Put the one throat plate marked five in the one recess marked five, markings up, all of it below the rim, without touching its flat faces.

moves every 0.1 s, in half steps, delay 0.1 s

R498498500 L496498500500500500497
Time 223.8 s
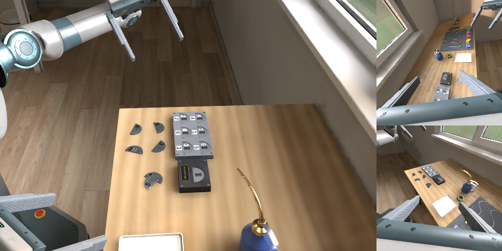C541 R453637344545563563580504439128e361647276 L483614459547562437413522456128e444631561

L496502496500496502500
L497510488500492508493
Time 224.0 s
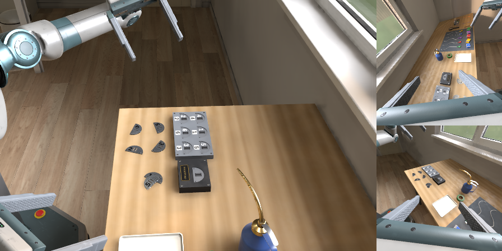C541 R453637344545563563579504439128e361647276 L483614459547562437413522456125e444631561

L497526476499482518500
R496498498 L496542462497470528492
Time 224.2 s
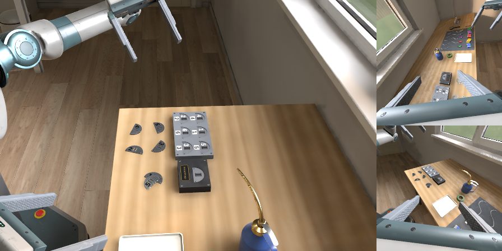C541 R454637344545563563580504439128e361647276 L483615457547564439414518453118e442626562

L494558454498458536500
L491568450498452540491
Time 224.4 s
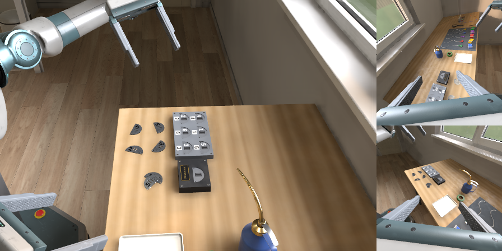C541 R454637344545563563580504439128e361647276 L483620453547569444418509443110e439615564

L491574450498448540500
L491578450496446540492
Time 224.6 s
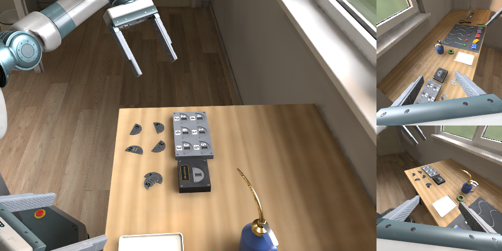C541 R453637344545563563580504439128e361647276 L482626449546574451427500431101e435597563

L494580452496444538500
L492582452496444538492
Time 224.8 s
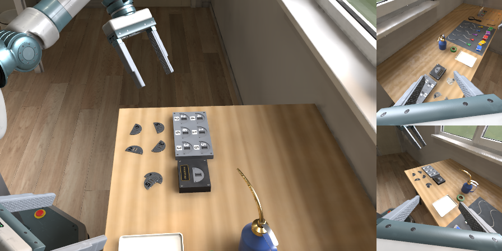C541 R453637344545563563579504439128e361647276 L482631446545578457437493423093e434589560

L490582454498442536500
L490582456498442536492
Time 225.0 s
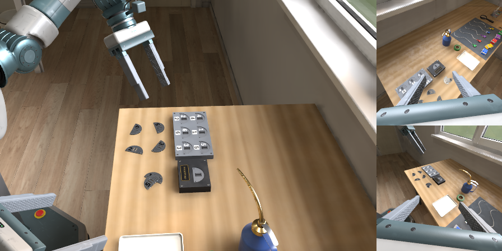C541 R453637344545563563579504439128e361647276 L481640442542584465456485411085e437571548

L490582456498440536500e558422375
L490584458498440536492e564444375
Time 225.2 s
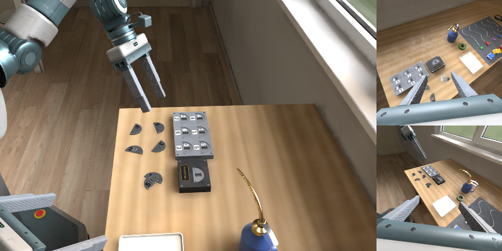C541 R453637344545563563579504439128e361647276 L481646439540587471469482406077e439566542

L490584460498438536500
L490584462498438534492e574490388
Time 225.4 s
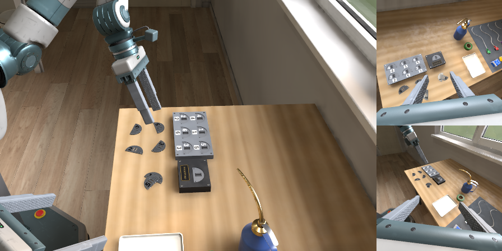C541 R453637344545563563579504439128e361647276 L480655434533592479494479402069e446559526

L490584462498438532500e581520402
L488584465500438532497e590548417
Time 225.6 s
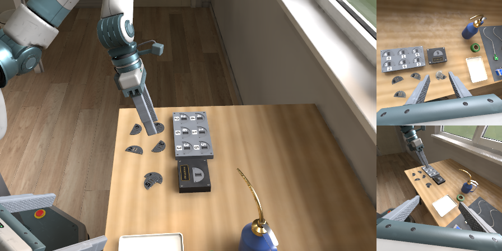C541 R453637344545563563579504439128e361647276 L480660432529594483509479403061e449558521

L490584466502436532500e588564425
L490584466502436532500e580564428
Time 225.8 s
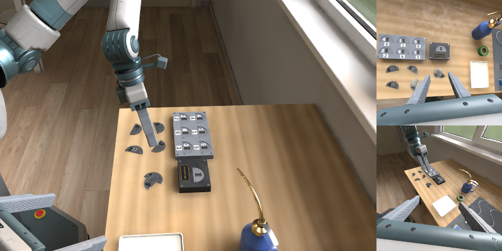C541 R453637344545563563579504439128e361647276 L479668429523597488529481406058e457561514

L488584471504436530500e566556424
L489578473505440528500
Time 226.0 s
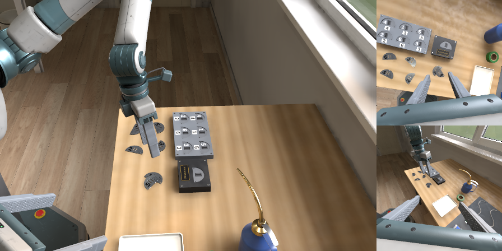C541 R453638344545563563579504439128e361647276 L478675426515599492548486413058e464567508

L489568479505448522500
L491556484505458518500
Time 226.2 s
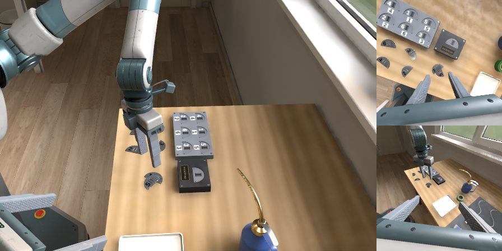C541 R453637344545563563579504439128e361647276 L477683423507600497566493425058e470571498

L493542490505468514500
L496528494503478510500
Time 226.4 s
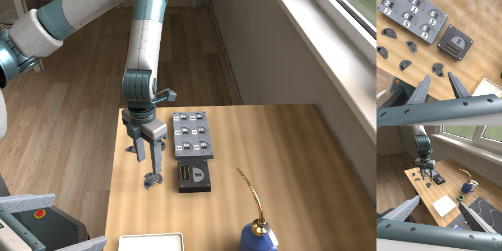C541 R453637344545563563579504439128e361647276 L477688422502600499574498433058e472573494

L498516496
L498506500500494502500
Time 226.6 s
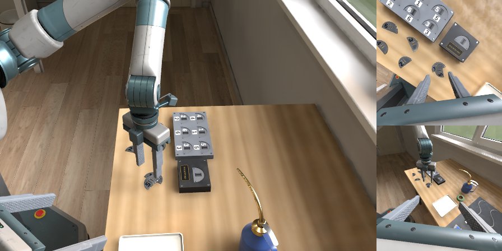C541 R453637344545563563580504439128e361647276 L477689422500600500577500436058e473574492

hold
hold
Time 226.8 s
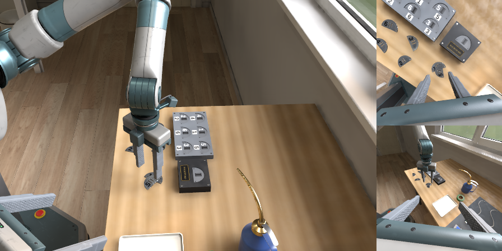C541 R453637344545563563580504439128e361647276 L477690422500600500578500437058e473574492

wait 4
L496496502
hold
hold
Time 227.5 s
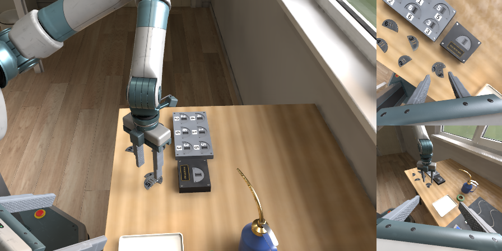C541 R453637344545563563580504439128e361647276 L477690422500600500578500437058e473574492

hold
hold
hold
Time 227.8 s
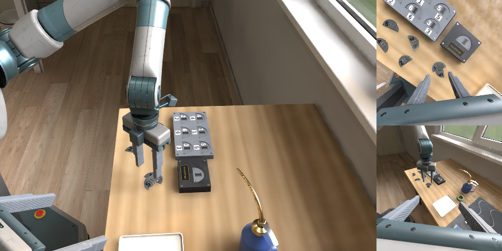C541 R453637344545563563580504439128e361647276 L477689422500600500578500437058e473574492

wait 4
L500512500502500498480
L502524502504500498500
L502534502506500496500e514514469
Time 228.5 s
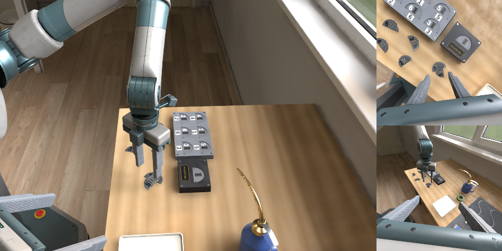C541 R453637344545563563580504439128e361647276 L477690422500600501578500437039e473574491

L502536504508500496500e521530475
L500536504508500496500e525542483
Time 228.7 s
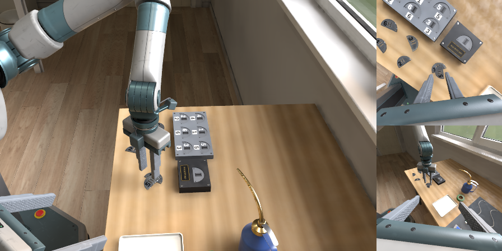C541 R453637344545563563580504439128e361647276 L477693422501600502578500437038e474576489

L500534504
L500530502504500498500
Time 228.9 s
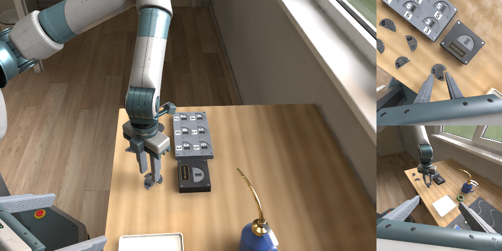C541 R453637344545563563580504439128e361647276 L477696422502600505578501437038e476578488

L500524502
L498518500
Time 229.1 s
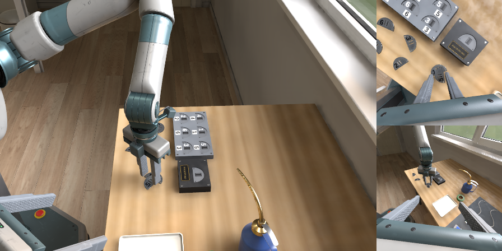C541 R453637344545563563580504439128e361647276 L477699422503600506578501437038e477581487

L498512500
hold
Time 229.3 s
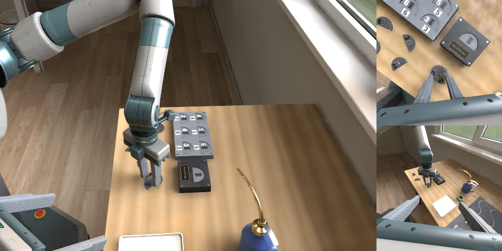C541 R453637344545563563580504439128e361647276 L477701422503600506578502437038e478582485

hold
hold
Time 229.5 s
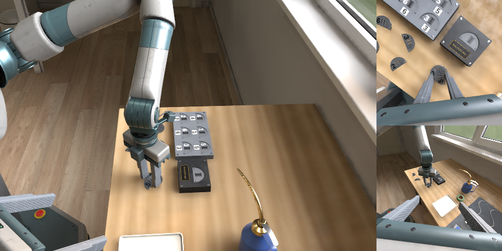C541 R453637344545563563580504439128e361647276 L477702422503600506578502437038e478582485

L498498502500500500497
hold
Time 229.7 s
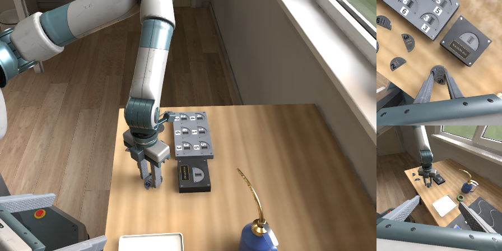C541 R453637344545563563580504439128e361647276 L477702422503600506578502437038e478582485

L498498500500500500497
hold
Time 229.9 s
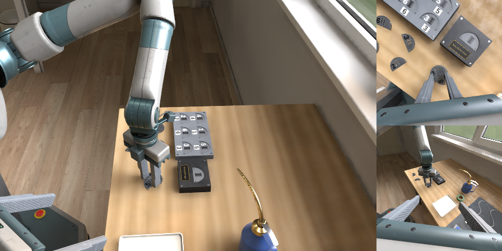C541 R453637344545563563580504439128e361647276 L477702422503600506578502437032e478582485

L498498500500500500497
hold
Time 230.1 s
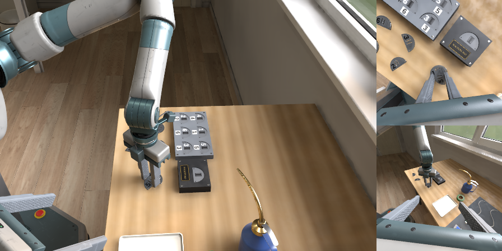C541 R453637344545563563580504439128e361647276 L477702422503600506578502437032e478582485

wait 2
L498494502
L498490502500502500500
L502480504498508500500
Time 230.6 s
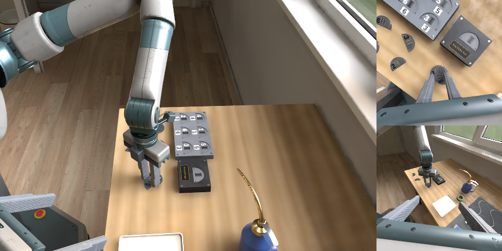C541 R453637344545563563580504439128e361647276 L477701422503600507578502437032e478582486

L504470506498518500500
L513460513498532500500
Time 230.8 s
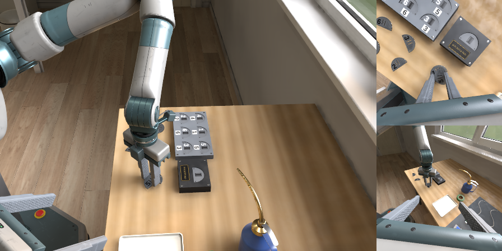C541 R453637344545563563580504439128e361647276 L478700423503600506576502435032e477581487

L521456521500546500500
L532458528500558500500e491504557
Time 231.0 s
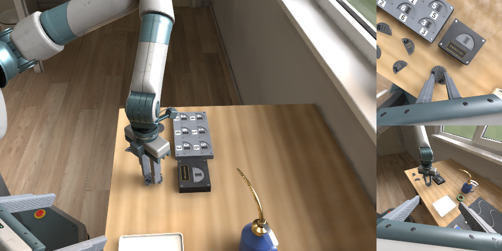C541 R453637344545563563580504440128e361647276 L478697423503600505572501430032e476580489

L536462532500568500500
L540470536500572502500
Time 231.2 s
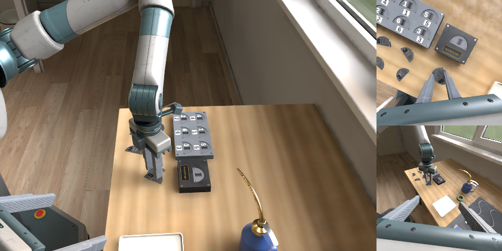C541 R453637344545563563580504440128e361647276 L481694425504600505560501420032e475579493

L542474538500576502500
L544480540500576502500
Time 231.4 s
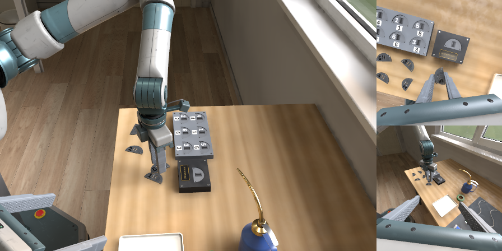C541 R453637344545563563580504439128e361647276 L484691428505600504542501409032e475581499

L544482542500576502500e493528560
L544486542498576502500
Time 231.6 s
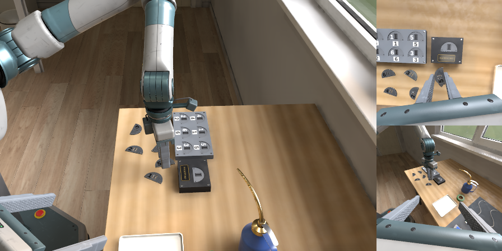C541 R453637344545563563580504439128e361647276 L488689431504600502521502402032e474582504

L544488544500576502500
L544492544500578500500
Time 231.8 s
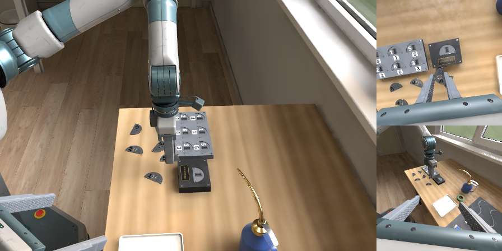C541 R453637344545563563580504439128e361647276 L492688435504600501499501400032e473585510

L546492542500578500500
L544494542500578502500
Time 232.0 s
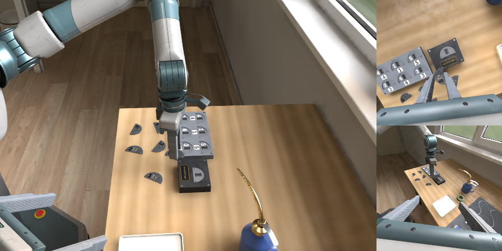C541 R453637344545563563580504439128e361647276 L497687440503600500470501404032e472588516

L546496542502576502500
L544500544502576502500e497512518
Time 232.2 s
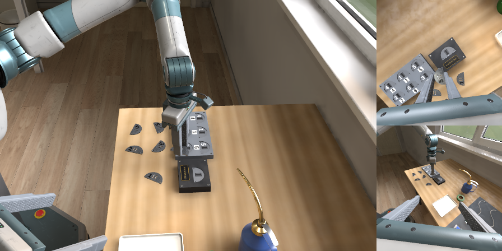C541 R453637344545563563580504439128e361647276 L501687443503600499450500414032e471590519

L544502542502576500500e497510514
L544504544502578500500
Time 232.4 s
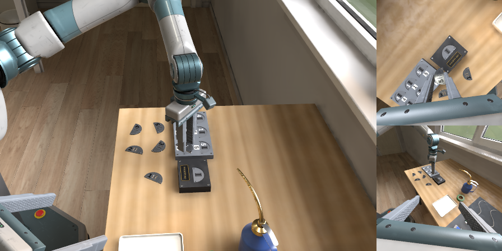C541 R453637344545563563580504439128e361647276 L505687447502600499432500427032e471591521

L544504544502576500500
L542506542502572502500
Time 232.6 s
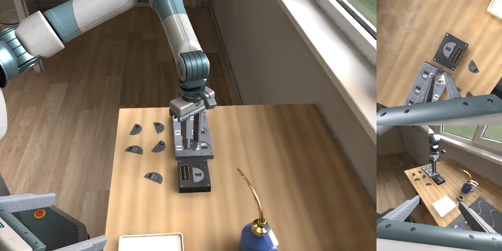C541 R453637344545563563580504439128e361647276 L508688449502600499420501439032e470591522

L538508538502566502500e504512502
L532508530502558500500e504500494
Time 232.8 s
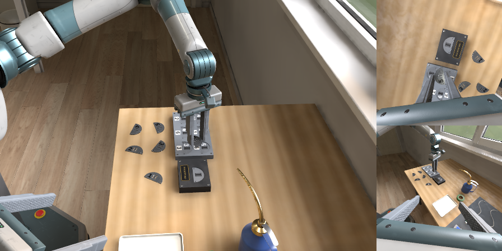C541 R453637344545563563580504439128e361647276 L513688454500600499407500463032e470594524

L525508525502548500500e504496492
L517504517502534498500
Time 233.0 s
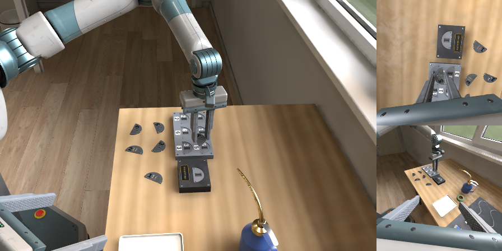C541 R453637344545563563580504439128e361647276 L515689456500600500403500475032e470594524

L509502512502522500500
L504500506
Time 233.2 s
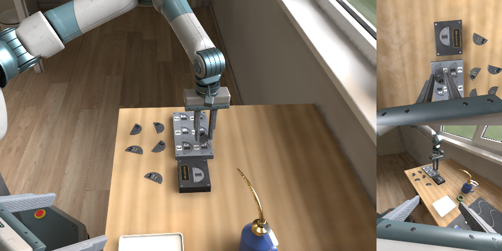C541 R453637344545563563580504439128e361647276 L517690458500600500401500489032e470593523

hold
hold
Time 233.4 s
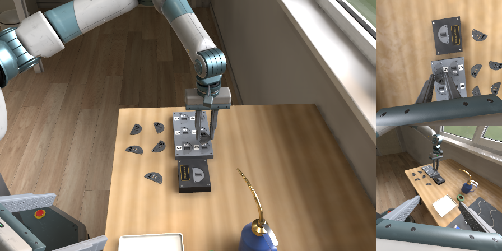C541 R453637344545563563580504439128e361647276 L518690458500600500400500492032e470593523

hold
hold
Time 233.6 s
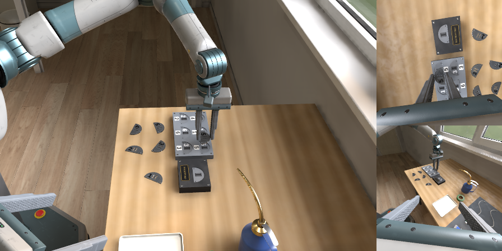C541 R453637344545563563580504439128e361647276 L518690458500600500400500492032e470593523

hold
hold
L496496498
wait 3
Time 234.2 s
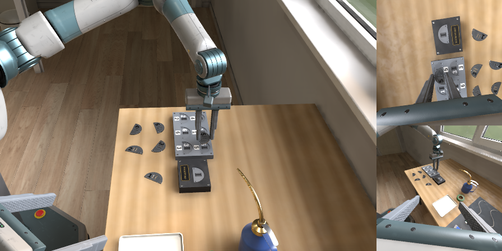C541 R453637344545563563580504439128e361647276 L518690458500600500400500492032e470593523

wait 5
L500506492
L499516486
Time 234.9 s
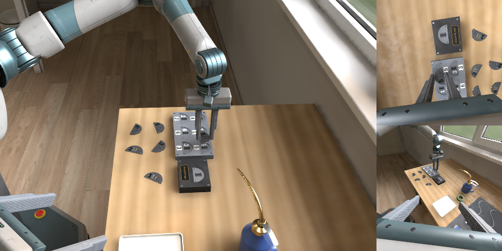C541 R453637344545563563580504439128e361647276 L518690458500600500400500492032e470593523

L499526482498502500500
L499528486e513502477
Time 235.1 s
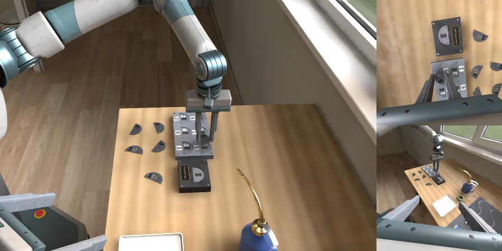C541 R453637344545563563580504439128e361647276 L518693456500600500400500492032e472594521

L500526492e509494478
L498520498e507490478
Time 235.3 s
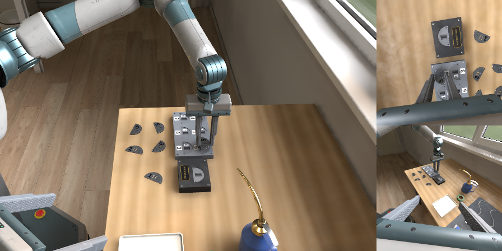C541 R453637344545563563580504439128e361647276 L518695456500600500400500492032e472594521

L498512500500500498500
L498508500
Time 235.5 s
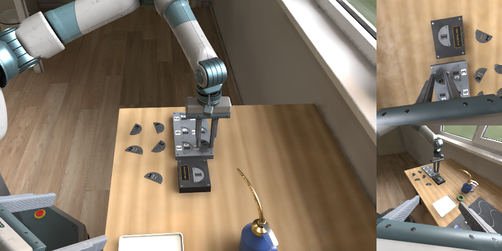C541 R453638344545563563580504439128e361647276 L518697455500600500400500493032e473593519

L498504500
L498504500
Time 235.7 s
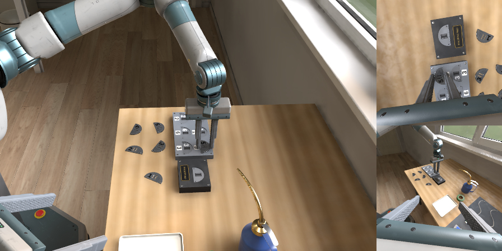C541 R453637344545563563580504439128e361647276 L518698455500600500400500493032e473593518

hold
hold
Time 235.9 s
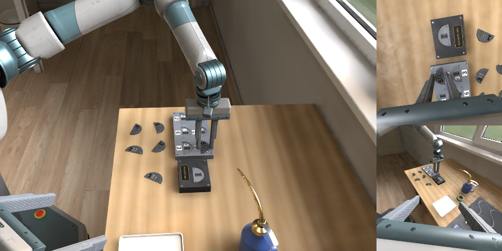C541 R453637344545563563580504439128e361647276 L518698455500600500400500493032e473593518

hold
L498500500500500500510
hold
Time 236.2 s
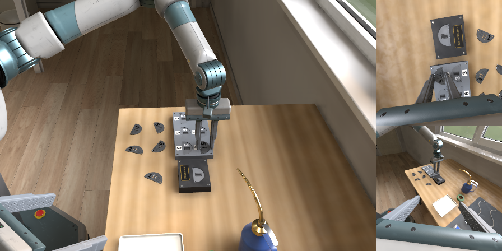C541 R453637344545563563580504439128e361647276 L518698455500600500400500493032e473593518

hold
hold
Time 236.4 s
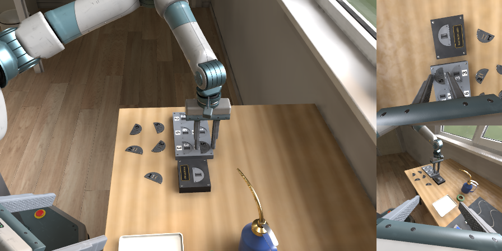C541 R453637344545563563580504439128e361647276 L518698455500600500400500493042e473593518

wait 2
L498490500
L496478500500500498506
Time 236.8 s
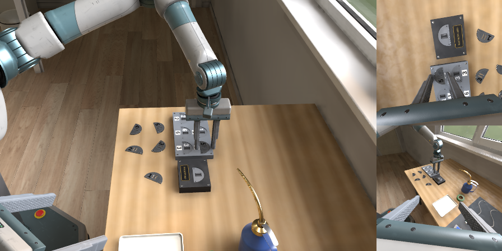C541 R453637344545563563580504439128e361647276 L518698455500600500400500493042e473593518

L496456500500500492500
R496498500 L490436501497500486507
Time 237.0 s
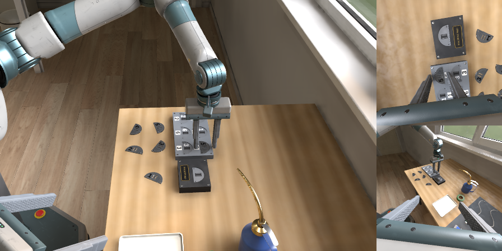C541 R454638344545563563580504439128e361647276 L518695455501600500400501493048e472592519

L482416503497500474500
L472408505494500466500e449464563
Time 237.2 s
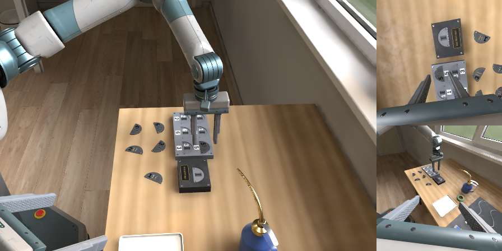C541 R453638344545563563580504440128e361647276 L517689456507600499401507493055e469588523

L464412506494500460500e447474567
L462426504494500460500e453488563
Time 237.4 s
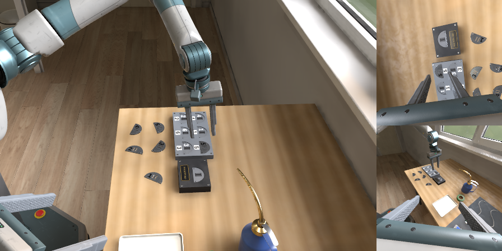C541 R453637344545563563580504440128e361647276 L515683456516599497402516492055e466587526

L466446504496500468500
L474464501497500478503
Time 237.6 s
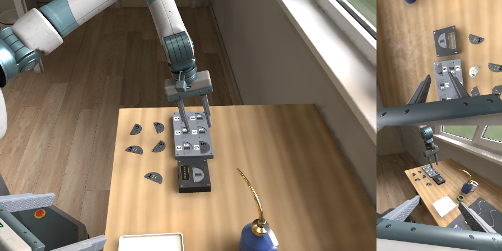C541 R453637344545563563580504440128e361647276 L512677456528596495404527492055e461585532

L484482501
hold
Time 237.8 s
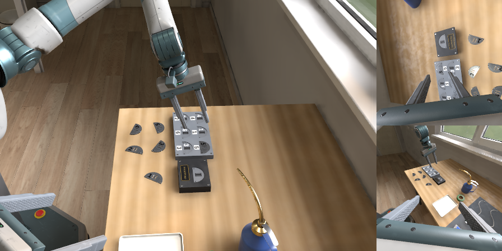C541 R453637344545563563580504439128e361647276 L510674456533594494406533492058e459585536

hold
hold
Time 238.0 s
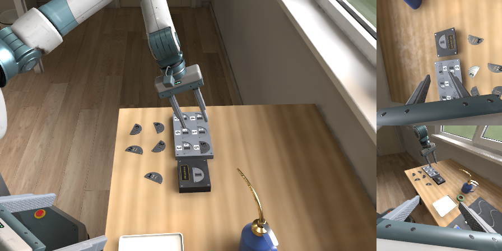C541 R453638344545563563580504439128e361647276 L510674457534594494406534492058e458586537

hold
hold
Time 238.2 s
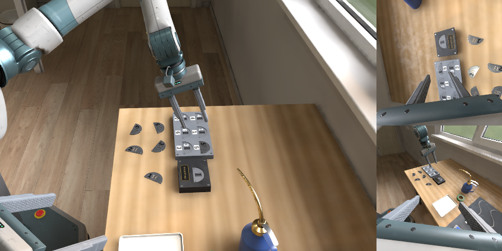C541 R453638344545563563580504439128e361647276 L510674457534594494406533492058e458585537

hold
hold
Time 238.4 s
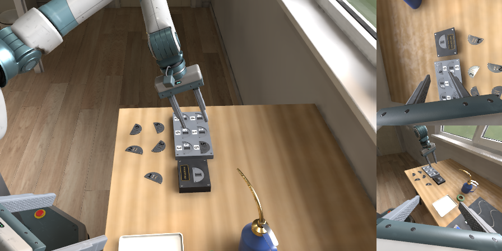C541 R453637344545563563580504439128e361647276 L510674457534594494406533492058e458585537

hold
hold
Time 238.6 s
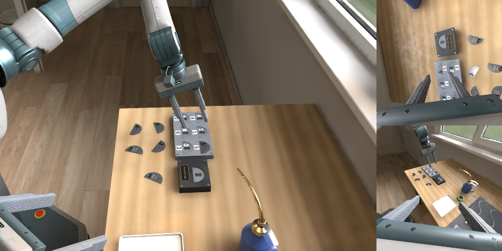C541 R453637344545563563580504439128e361647276 L510674457534594494406533492058e458585537

done
